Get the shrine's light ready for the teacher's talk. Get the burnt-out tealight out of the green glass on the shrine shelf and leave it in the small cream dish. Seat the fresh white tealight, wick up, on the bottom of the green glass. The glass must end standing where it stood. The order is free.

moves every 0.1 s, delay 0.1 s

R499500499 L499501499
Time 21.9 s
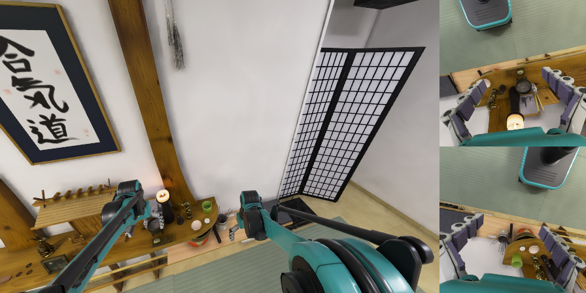C530 R529683348500600500404500471116e535562265 L416666346500600500404500471116e443565252

R500503499 L500503499
R499508499e500508500 L499508499e501507499
R499516499e500516499 L499516498e501516499
R498525498e500524500 L498525498e501524499
R499532498e500528503 L499532498e500528501
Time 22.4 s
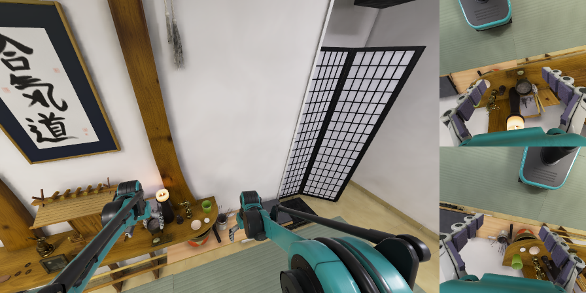C530 R529683349500600500404500471116e535562266 L416667346500600500404500471116e443565252

R499534498e500529504 L499534499e500529502
R499532499e500529502 L499532499e500529501
R500530499e500529501 L500531499e501529500
R500529499e500529500 L500530499e501529500
R500529499e500529500 L500530499e501529500
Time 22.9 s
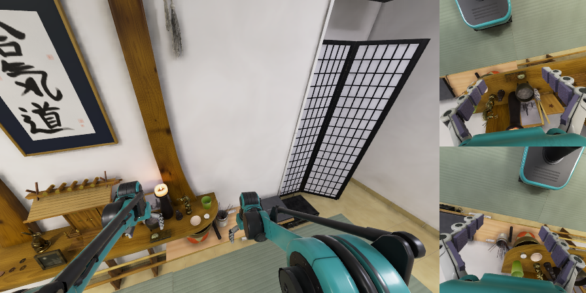C530 R529684348500600500404500471116e535562267 L416668346500600500404500471116e443565253

R500529499e500529500 L500530499e501529500
R499529499e500529500 L499529499e501529499
R499527499e501529498 L499527499e501528498
R499521499e501527494 L499521499e502526496
R499513499e501518495 L499513499
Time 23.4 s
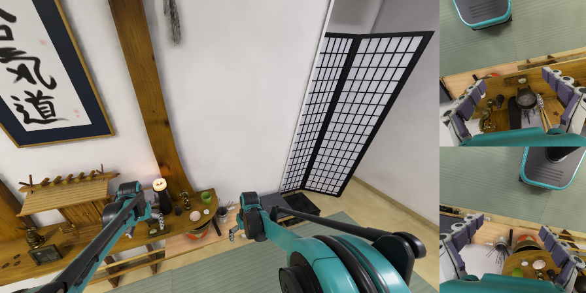C530 R529684348500600500404500471116e535562266 L416667346500600500404500471116e443565253

hold
hold
hold
R492500509505499502472 L504501500505501501460
R482499520511499504500 L510500502510502501460
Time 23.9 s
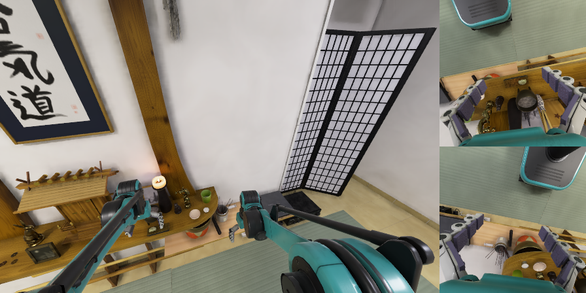C530 R528682349499600501404500471116e535562265 L416666346500600501404500471116e444565252

R468496535519498507500 L517498504516504502460
R457495547526497509500 L521497507520504503500
R450493556530496510500 L525496508524505504460
R447492560532496511500 L527495509527506504460
R446491561533496512500 L529494509529506505460
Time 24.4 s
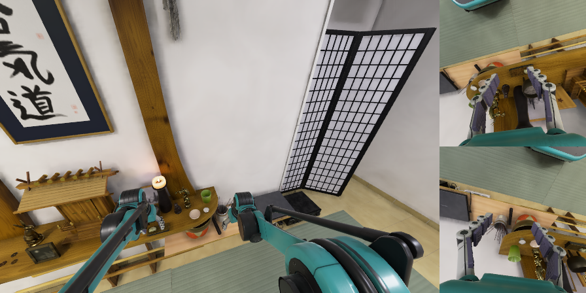C530 R513681367488594532406500467088e534562266 L425665349496596527403503477053e448562239

R446492560533496513500 L530494510529507505471
R448495558531496512500 L530493510530507505500
R453501556529497511500 L530493510530507504500
R459511554524497509500 L530493510530507504500
R466520551519498507500 L530493510529506504500
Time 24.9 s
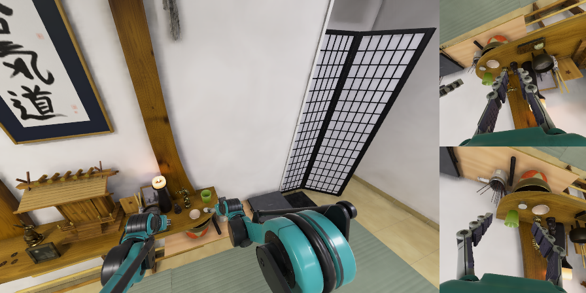C530 R493680391473572565408500462088e528566282 L437662354494577563401503487024e451561227

R473528549514499506500 L529493509528506504500
R477533546511500505500 L527494508526506504500
R481531539509500504500 L523494506522506503500
R485526530 L519495504518505502500
R491516518504500501500 L512497502512503501500
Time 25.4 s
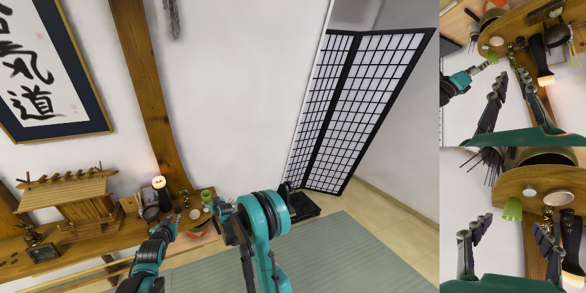C530 R484691409469559575408500461088e521580304 L447659357496552586400501495024e451561229

hold
hold
R499501500
hold
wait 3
L498501498
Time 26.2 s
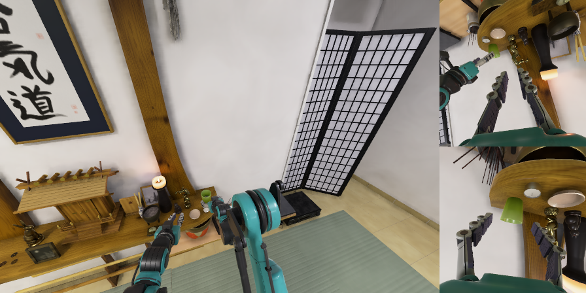C530 R483693411468557576408500461088e520582307 L449659358497547588400500496024e451561232

R499500498
hold
hold
R499501499
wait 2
R497504505500500500496
R494509511
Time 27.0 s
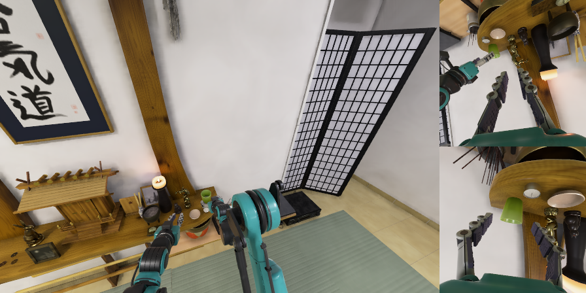C530 R483693411468557576408500461088e519582307 L449659357497547588400500496024e451561232

R490516520500499500500
R487521525
R486523527
R487522526
R489518522
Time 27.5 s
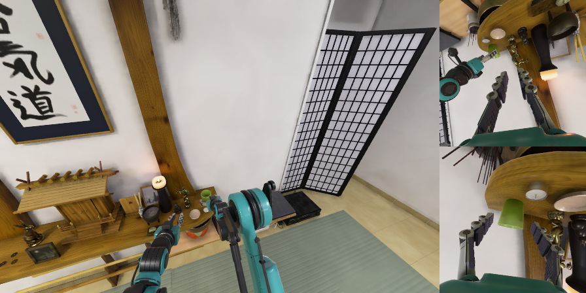C530 R479700420468557575408500461084e516591315 L449659357497547588400500496024e451561232

R491515518
R493511514
R495508510
R497505506
R498503502
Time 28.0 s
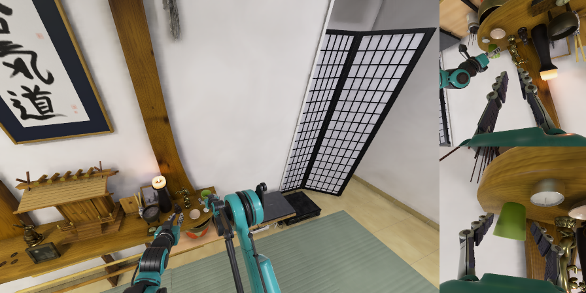C530 R476705426468557575408500460084e515596319 L449659357497547588400500496024e451561232

hold
R499501499500500500466
hold
hold
hold
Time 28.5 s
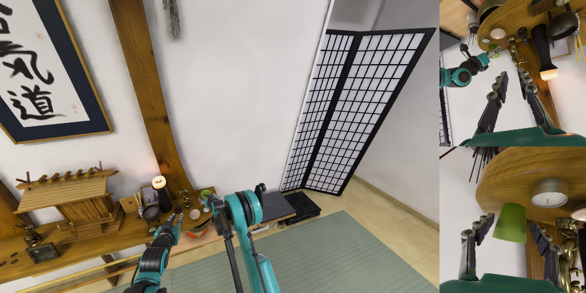C530 R476706427468557575408500460073e515596320 L449659357497547588400500496024e451561232

hold
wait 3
R501495497 L503502502502503499500
R502489493 L507502506505505499500
R506479485 L510499509507507498500
R509472476 L513495511508508497500
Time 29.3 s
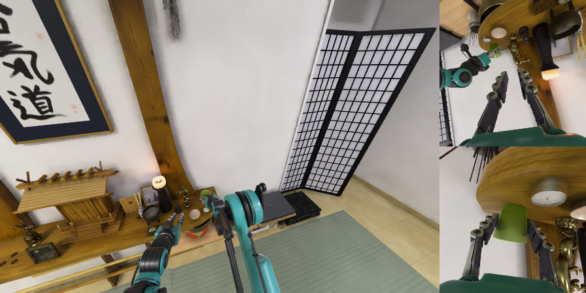C530 R476704426468558575408500460064e515594318 L450659358500544590400501500024e451561236

R515466464 L516493513510511496500
R519464455 L519492517512513496500
R522464452501498499500 L521491519514515495500
R522466454501496496500 L522489520515516495500
R521470465501491491500 L523487520515516495500
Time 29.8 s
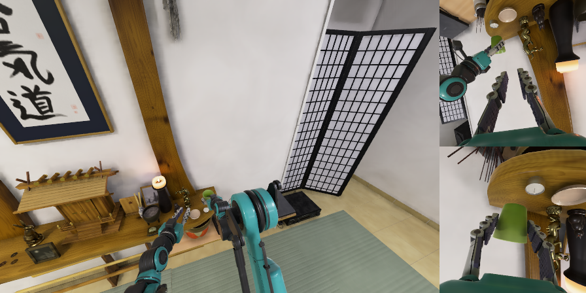C530 R483690411467558575408501460064e521579303 L457656365517530594401505516024e450564248

R521475478501485486500 L523486521515516495500
R520480494502479480500 L524486521516515494500
R520484504502474476500 L524487522517515494500
R519486511503472473500 L525488522517514494500
R519486513503471472500 L525490523518512494500
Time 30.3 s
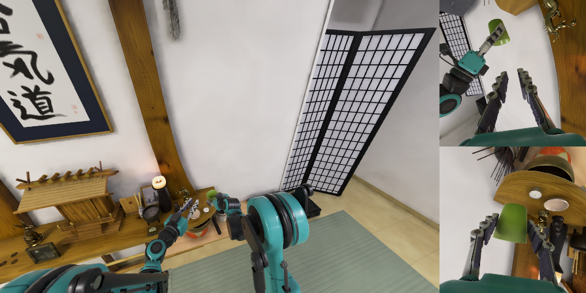C530 R492681406464565567424521439064e528572294 L467651374538509592407507537024e447570265

R519486514503471472500 L527492523518511494500
R520486514503471471500 L527495523517509494500
R520487514503471471500 L528497524516507495500
R520487514503471471500 L528499524515506495500
R520486514503471471500 L528503524513505495500
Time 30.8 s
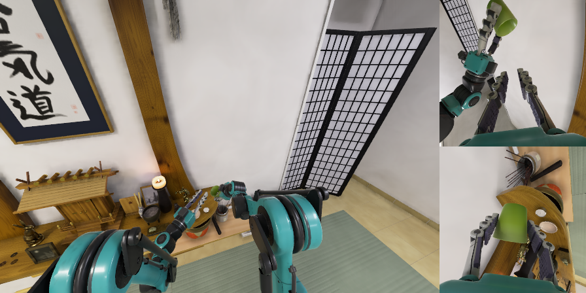C530 R500676411468577555468546417064e531571292 L478649384549485586414503550024e449581283

R520486515503470471500 L528506523511504496500
R520486515502470471500 L527510522509502497500
R520487515502471472500 L527513522507502498500
R520487515503471472500 L527516521
R520486514503471471500 L526517521
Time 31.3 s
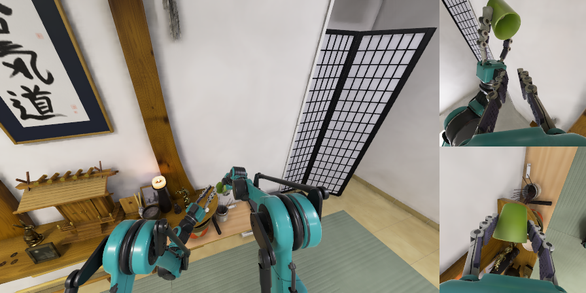C530 R508671418479586546523550417064e531572295 L489652394552471580416500554024e454593294

R520486514503471471500 L526517520501500499500
R519486514503472472500 L525517519
R517488513502475476500 L522518516
R513490510502480480500 L518520514
R508494506 L516522511
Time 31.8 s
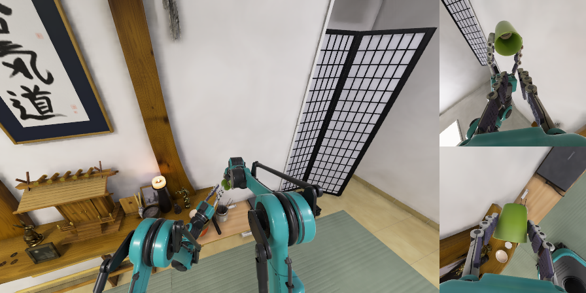C530 R516665424495590544568536436064e531573297 L499658402552470580416500555024e460602300

R504497502501494493500 L513524510
L509518506
hold
L501504500
hold
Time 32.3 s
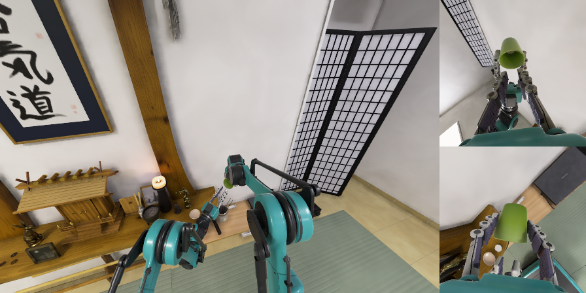C530 R517664425499589545576530442064e530574297 L504665405552470580416500554024e463608303

hold
hold
R499498497502500499500 L501500502
R498497496504500498500 L504500505
R498495495508500495500 L507501510
R498494496512500492500 L509502514
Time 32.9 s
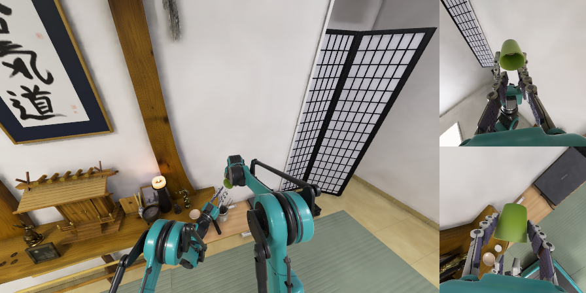C530 R517664424500588547576530443064e530573295 L504666406552470580416500555024e463608303

R498494496516501489500 L509502514
R498493496519501488500 L507501512
R496492495519500488500 L505500507
R497492495517500489500 L502500503
R497495496512500492500
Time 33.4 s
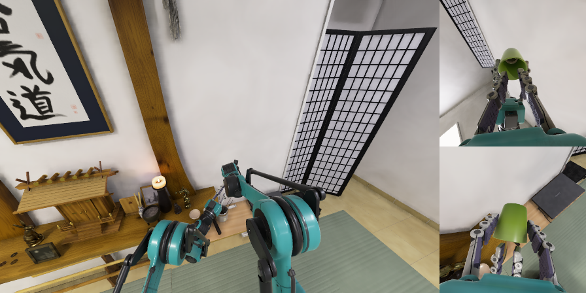C530 R517661423512575565580531449064e528569289 L507666411552470580416500555024e465610304

R498497497
hold
hold
hold
R500500499499500501500
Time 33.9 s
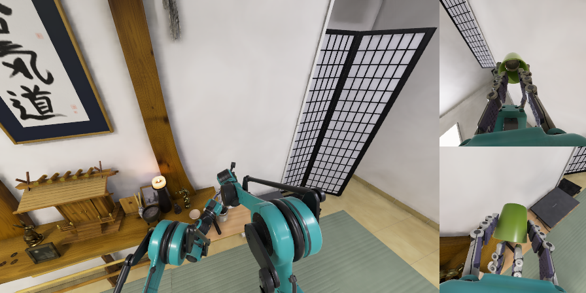C530 R516660423516569571582531452064e527569288 L508666412552470580416500554024e465611304

R501502500494500504500
R501505501489500508500
R502507502483500511500
R501508503480499513500
R501507502480499513500
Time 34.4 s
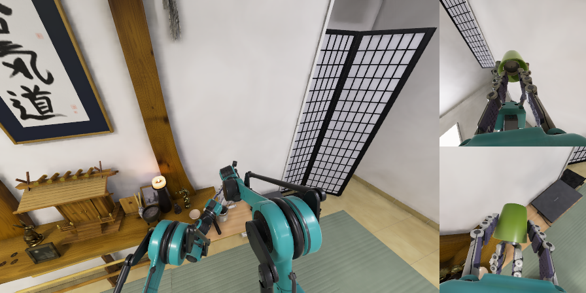C530 R517662423510578561579531447064e529570292 L508666412552470580416500554024e465610304

R500506501483499512500
R500504500488500508500
hold
hold
hold
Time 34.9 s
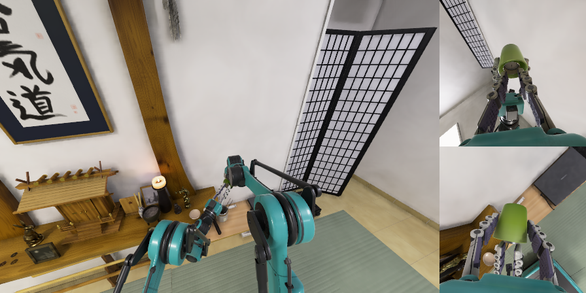C530 R517664424499589545576530442064e530573296 L508666411552470580416500554024e464610304

hold
hold
hold
L500500499500500500524
hold
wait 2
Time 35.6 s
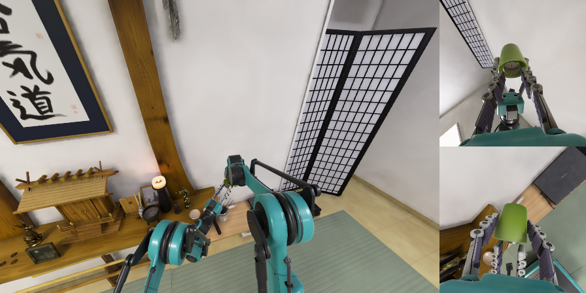C530 R517664424499589545576530442064e530573297 L508666412552470580416500554048e465610304

hold
hold
L500501500
L501501502
L502502504
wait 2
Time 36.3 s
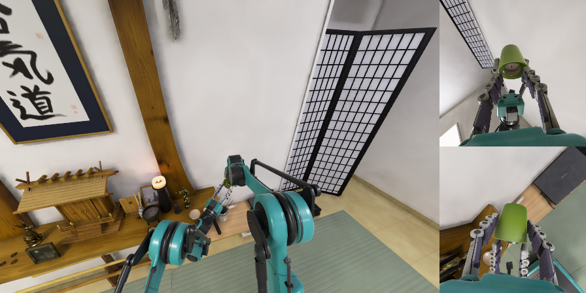C530 R517664424499589545576530442064e530573297 L508666413552470580416500555048e465611304

hold
L499500499500500501485
hold
hold
hold
hold
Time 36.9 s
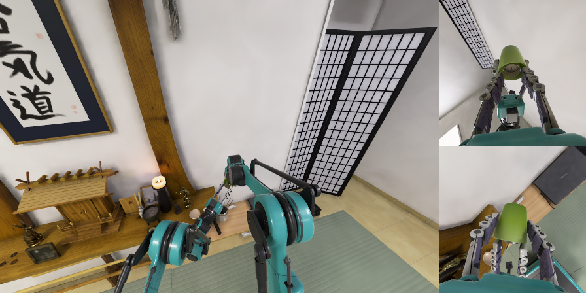C530 R517664424499589545576530442064e530573297 L508667413552471580416499554037e465611304

hold
L500500499500500499494
hold
hold
hold
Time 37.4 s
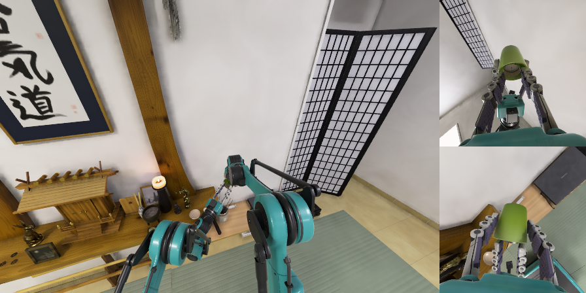C530 R517664424499589545576530442064e530573297 L508667413552470580416500554037e465611304

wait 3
L500499498
hold
hold
L499500499
hold
hold
L497499495
L494498491
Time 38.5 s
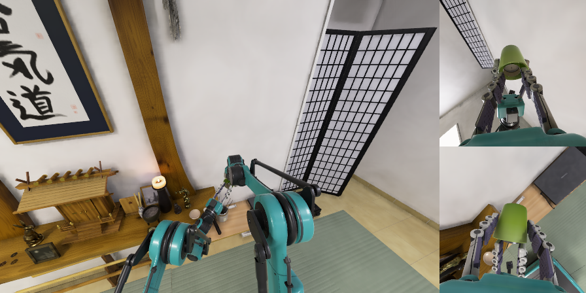C530 R517664424499589545576530442064e530573297 L508666413552470580416500554037e465611304

L488498484497501502500
L481500478492501504500
L473505471484502507500
L466510467477501509500
L461516465470498511500
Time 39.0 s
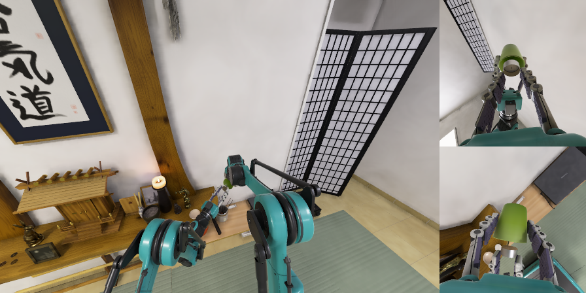C530 R517664424499589545576530442064e530573297 L501667404555484582417503556037e460601299

L458519465466493512500
L458520468465487513500
L459519471467483513500
L458520479467481513500
L457521487466481514500
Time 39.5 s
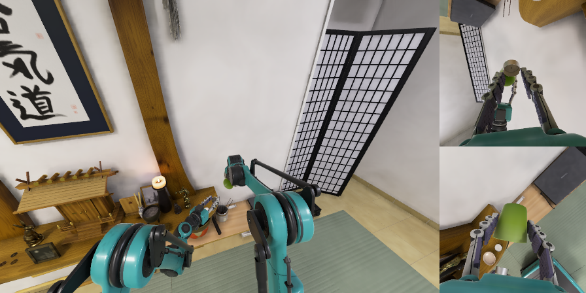C530 R517664424499589545576530442064e530573297 L486675392541531585409511540037e455580281

L454523499464482514500
L452525509463483515500
L451526515461484514500
L452526518461485514500
L457523516465487513500
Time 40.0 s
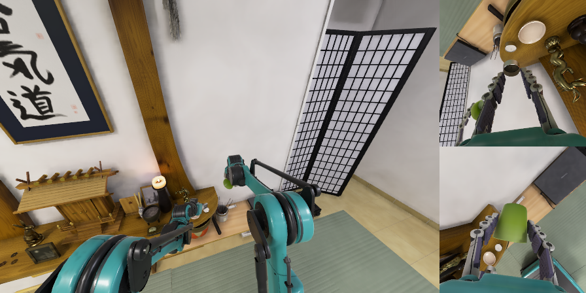C530 R517664424499589545576530442064e530573297 L468685395515576563401507515037e454576275

L465518513471490511500
L477512508480494507500
L488507504
hold
hold
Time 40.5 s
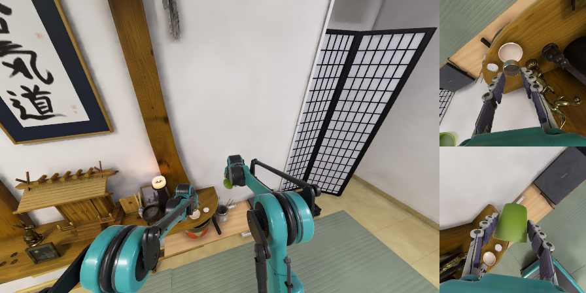C530 R517664424499589545576530442064e530573297 L459690399502591541400500505037e453582283

hold
L500500500500500500500
hold
L500502499
L500507500
L500513501
L500521502500499500500
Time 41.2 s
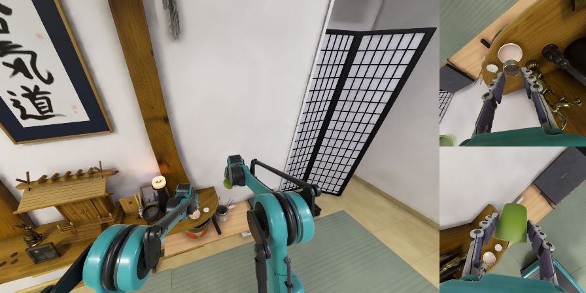C530 R517664424499589545576530442064e530573297 L459691399502591541400500505037e454583284

L500526503
L501528502
L500527502
L500523500
L500519500
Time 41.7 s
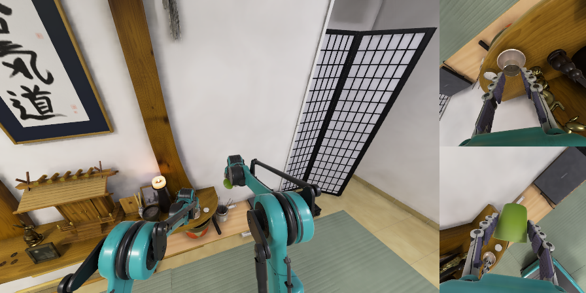C530 R517664424499589545576530442064e530573297 L459702400501591541400500504037e454588289

L500515499
L500511499500500500510
L499506499500500500507
hold
hold
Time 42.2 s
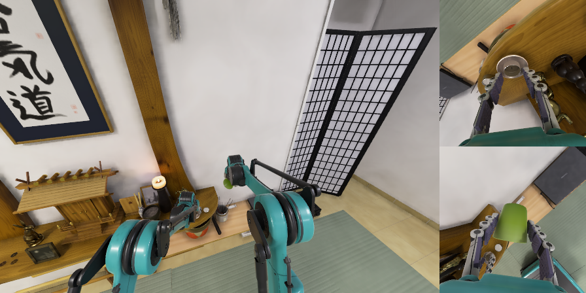C530 R517664424499589545576530442064e530573297 L459706400501591541400500504046e454590291

hold
hold
R500500499498500502500 L499495499
R500501499496500503500 L500489499500500499508
R500502500494500504500 L506481498502501499500
R500503500493499505500 L514477498505503499500
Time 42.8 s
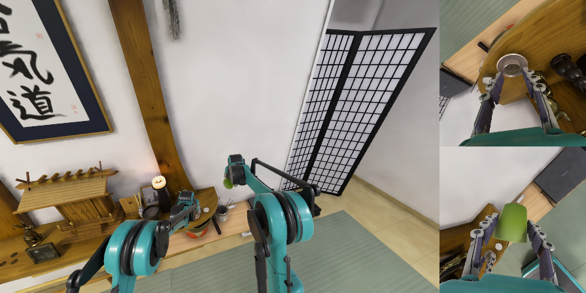C530 R517665424497591541575530441064e531574298 L459703400502591541400500504051e454588290

R500503500493499505500 L527477496510505499500
R501503499493500505500 L537481495514506499500
R500503499493500505500 L539485495515506498500
R500503499493500504500 L535489496513506498500
R500502499495500503500 L523494497509504499500
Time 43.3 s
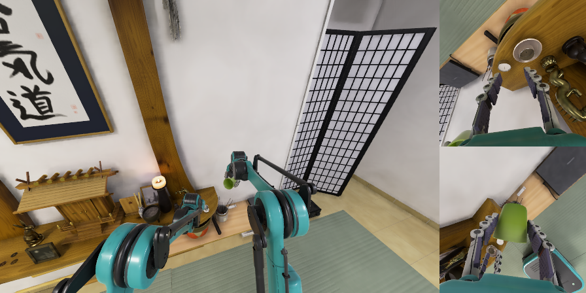C530 R517666425490594532573529438064e532577303 L472695399507583555401500512052e458583284

hold
hold
hold
hold
L501506503
L502513507
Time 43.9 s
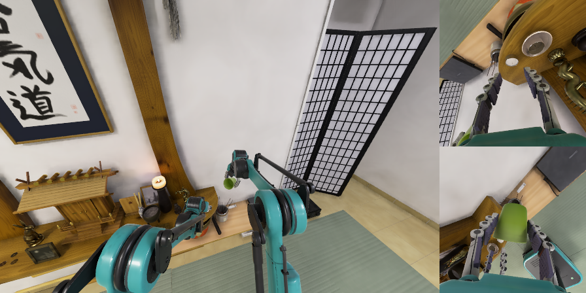C530 R518666425489595530573528437064e532578304 L475695399508581558401500513052e459582283

L504522513
L504527516
L504527516
L503524515501501500500
R499499499 L502519511
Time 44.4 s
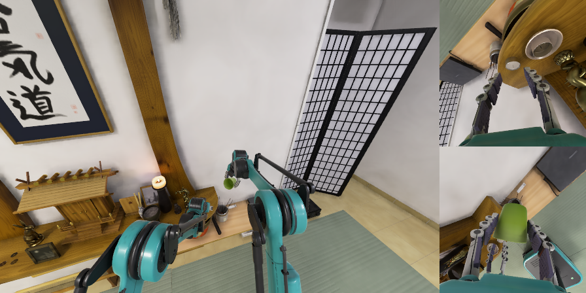C530 R518666425489595530573528437064e532578304 L477703404508581558401500514052e460590291

L501513508
L500508504
L500504502
hold
L500500499500500500480
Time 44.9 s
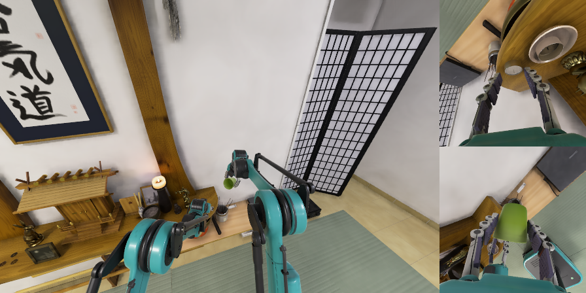C530 R518666425489595530573528437064e532578304 L477708407508581559401500514052e461593294

L500500499
hold
hold
hold
hold
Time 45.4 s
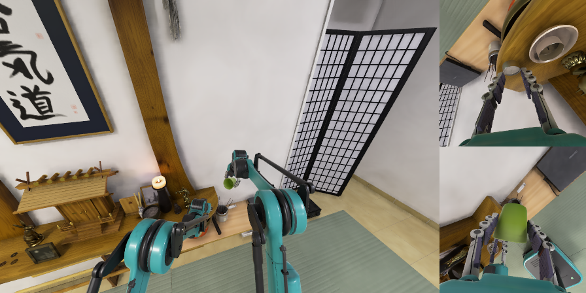C530 R518666425489595530573528437064e532578304 L478708407508581558401500514037e461593294

L499501499500500500495
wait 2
L500494496
L501486493501500499500
L503474490505501497500
L504465488511503495500
L504459489520506492500
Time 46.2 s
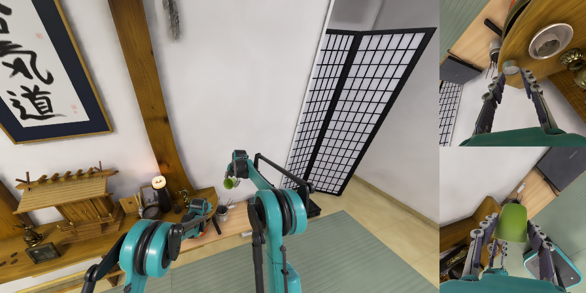C530 R517666425489595530573528437064e532578304 L478701405511578562401501515037e460588289

L504456491528509490500
L503453494534510488500
L503452495536511486500
L502454495535510486500
L501457495534510487500
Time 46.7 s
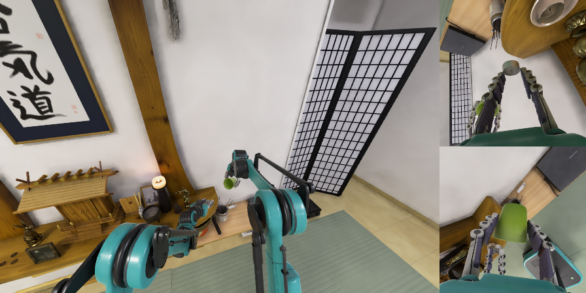C530 R518666425489595530573528437064e532578304 L481683403531544585405508531037e456584285

L504461495533509488500
L511464496532508488500
L519467497532508488500
L531469499532509488500
L541472499533509488500
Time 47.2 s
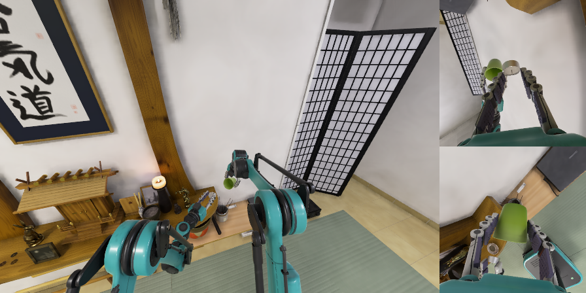C530 R518666425489595530573528437064e532578304 L487669401545500589411506545037e455592293

L545477504531508488500
L545484510527506490500
L537493516520504492500
L528500519
L517504515
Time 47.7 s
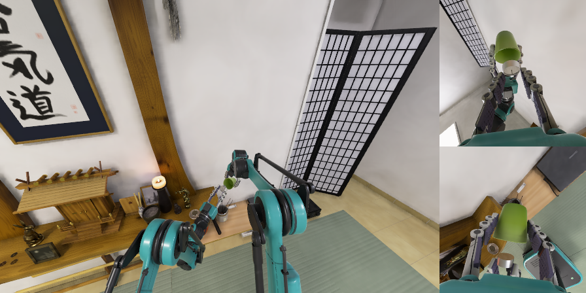C530 R517666425489595530573528437064e532578304 L503663406550466580415501553037e463608303

L509503509
hold
hold
hold
hold
L501501501
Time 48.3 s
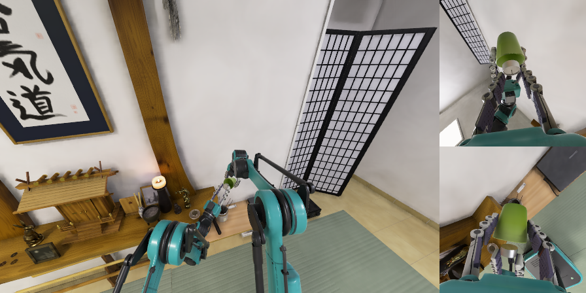C530 R518666425489595530573528437064e532578304 L505664408550465579416500554037e464610304

L503502503500501500500
L506504507
L507505509
L507507509501500501500
L505508507
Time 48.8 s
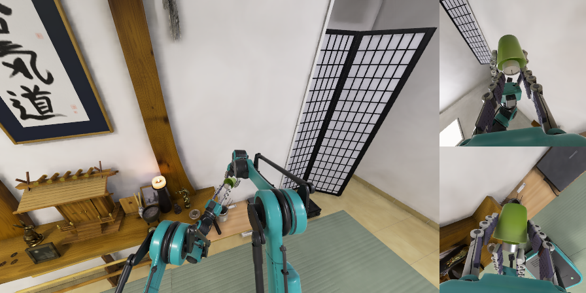C530 R518666425489595530573528437064e532578304 L507665411551465579416500554037e465613305

L503509503
L501508501500500500500
hold
L500504498500501500521
L500502498
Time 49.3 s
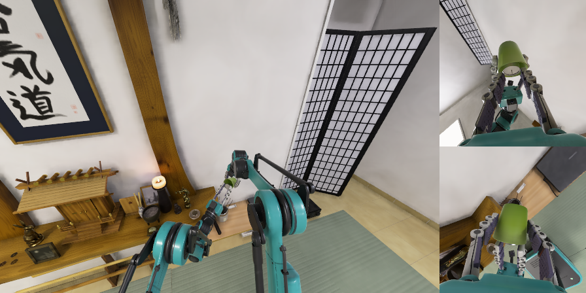C530 R518667425489595530573528438064e532578304 L508668413551464578416499554037e466616306

hold
hold
hold
hold
L495490493
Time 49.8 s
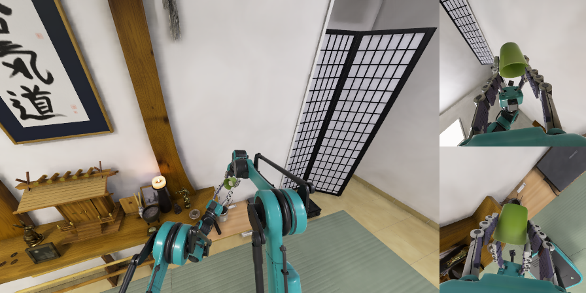C530 R517666425489595530573528437064e532578304 L508668412551464578416499555058e465616306

L490481485499500500500
L479475472496499501500
L470475461493499503500
R498501499499497501500 L458479450487499506500
R497502500497495501500 L449483443481498509500
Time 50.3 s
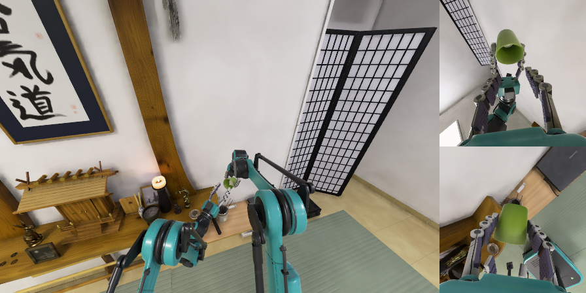C530 R517666425488595529573528438064e532578304 L500660402552471581416501554058e460601299

R496503501494491502500 L441488437476495511500
R496503501492489503500 L437493434472492512500
R495504501490486504500 L433497432470486512500
R495504501489485505500 L432500431469481513500
R495504501489485505500 L432503431470478513500
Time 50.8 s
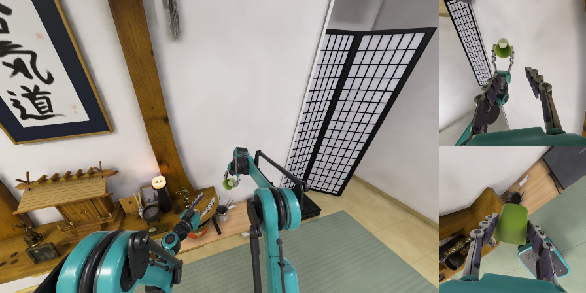C530 R516668425482597518580525445064e533582309 L479656379545507589411505545058e451577277

R495504501490486505500 L433505433471477513500
R495503501492488504500 L440511441475478512500
R496503501493490503500 L450515452480481510500
R497502500496493502500 L467514469487487507500
hold
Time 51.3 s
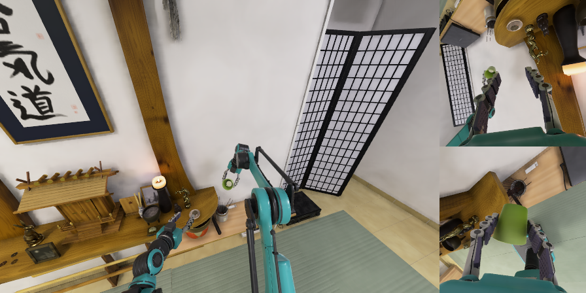C530 R515669427475597502587524457064e534591319 L456660356517543589402501518058e450561237

L492504494
hold
hold
hold
R497501496499506503500
R493503492498512507500
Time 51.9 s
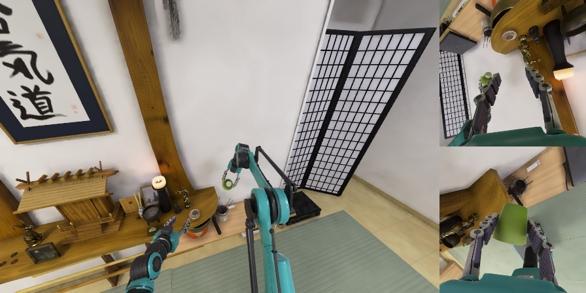C530 R514669426474596500588524458064e534593320 L453661353512547587401500514058e451561231

R488506487497522513500
R483509482496529518500
R481510480496534521500
R480510478496536522500
R479510478495536523500
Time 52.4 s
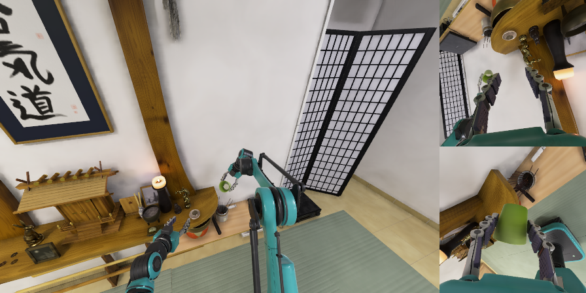C530 R509673421456589509562537431064e536585313 L453661353512547587401500514058e451561231

R479510478495536523500
R480510478495536523500
R480510478495536523500
R480510478495536522500
R480510478495536522500
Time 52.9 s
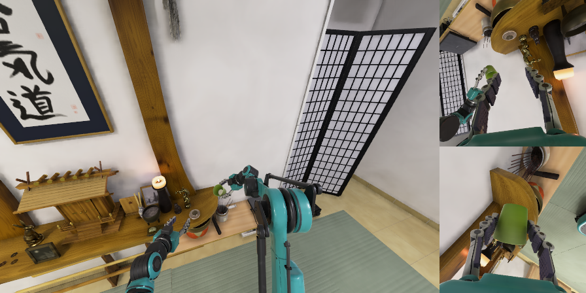C530 R501677413440574531507544410064e537578304 L453661353512547587401499514058e451561232

R481511478495537522500
R481510478495537523500
R481510478495536523500
R482511479495536522500
R482513483495534521500
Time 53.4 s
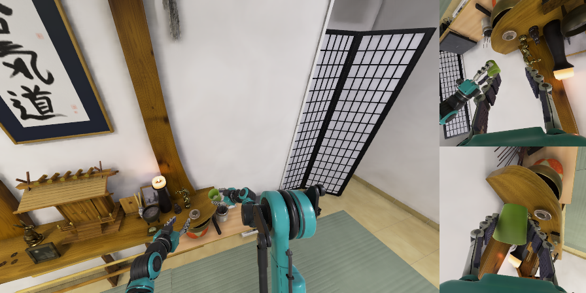C530 R493681405442557558450531419064e533575301 L453661354512547587401499514058e451561232

R481514490496532520500
R480517502497527517500
R480520515497523514500
R479524529498518511500
R479527539498514509500
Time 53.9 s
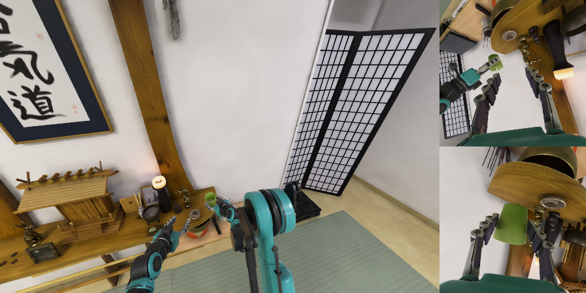C530 R486688405456548576417511445064e523582308 L453661354512547587401499514058e451561232

R479528544499512507500
R480528544499510506500
R483527537499508505500
R486524529499506504500
R491521519
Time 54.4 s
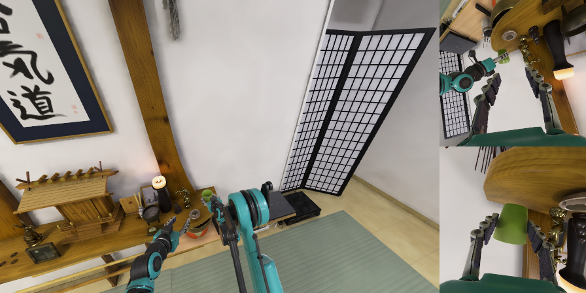C530 R478699422463546581409501458064e516595319 L453661353512547587401499514058e451561231

R494518511500502501500
R497514506
R498511503
hold
R499503500500500500522
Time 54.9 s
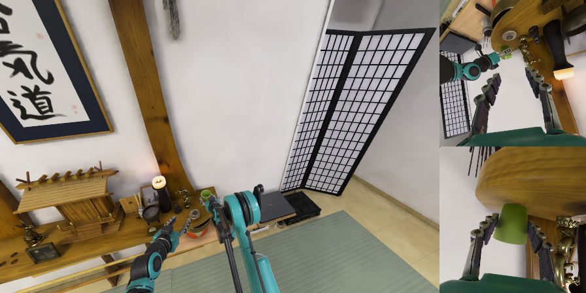C530 R476706426465545582408500460064e514601323 L453661353512547587401499514058e451561231

hold
hold
hold
hold
hold
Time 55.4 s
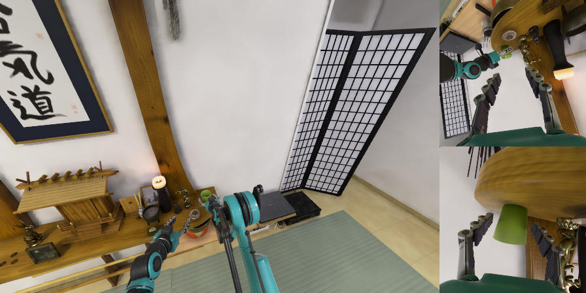C530 R476706427465545582408500460086e514601323 L453661354512547587401499514058e451561232

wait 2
R502495493
R505490486
R509482475
R513476467
R516469459
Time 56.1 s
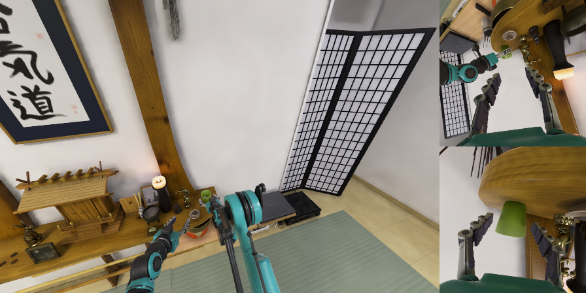C530 R479701420465546582408500460086e516595319 L453661353512547587401500514058e451561232

R518464454
R520459450
R521456448
R522454446
R521456447
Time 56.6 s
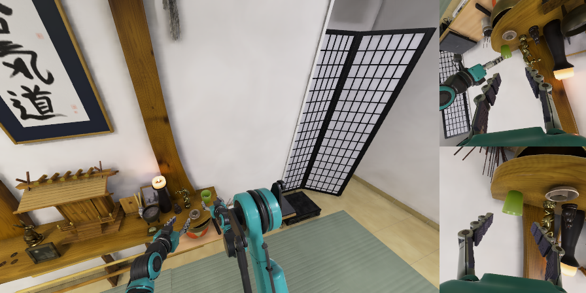C530 R487685401465546582408500460086e522578303 L453661354512547587401500514058e451561232

R518464454
R514474463501500500500
R509485477
hold
hold
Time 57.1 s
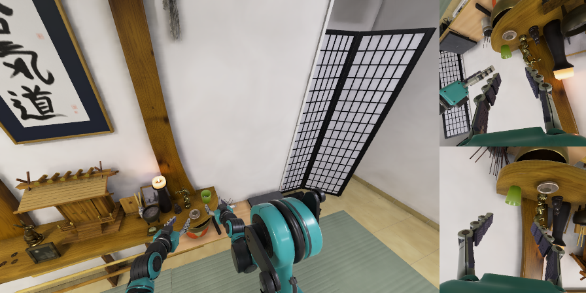C530 R493675388465545582408500460086e527568287 L453661354512547587401499514058e451561232

hold
hold
hold
hold
hold
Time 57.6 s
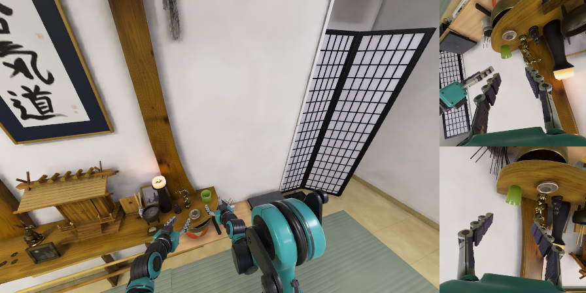C530 R493675388465545582408500460086e527568287 L453661354512547587401499514058e451561232

hold
hold
hold
hold
hold
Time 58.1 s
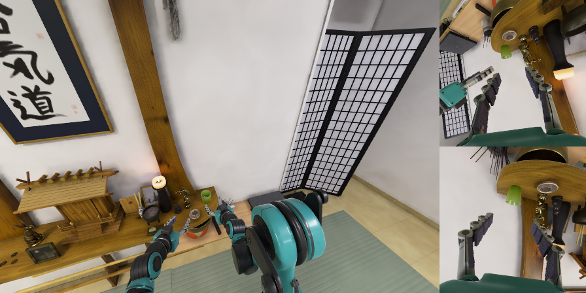C530 R493675388465545582408500460086e527568287 L453661354512547587401499514058e451561232

done
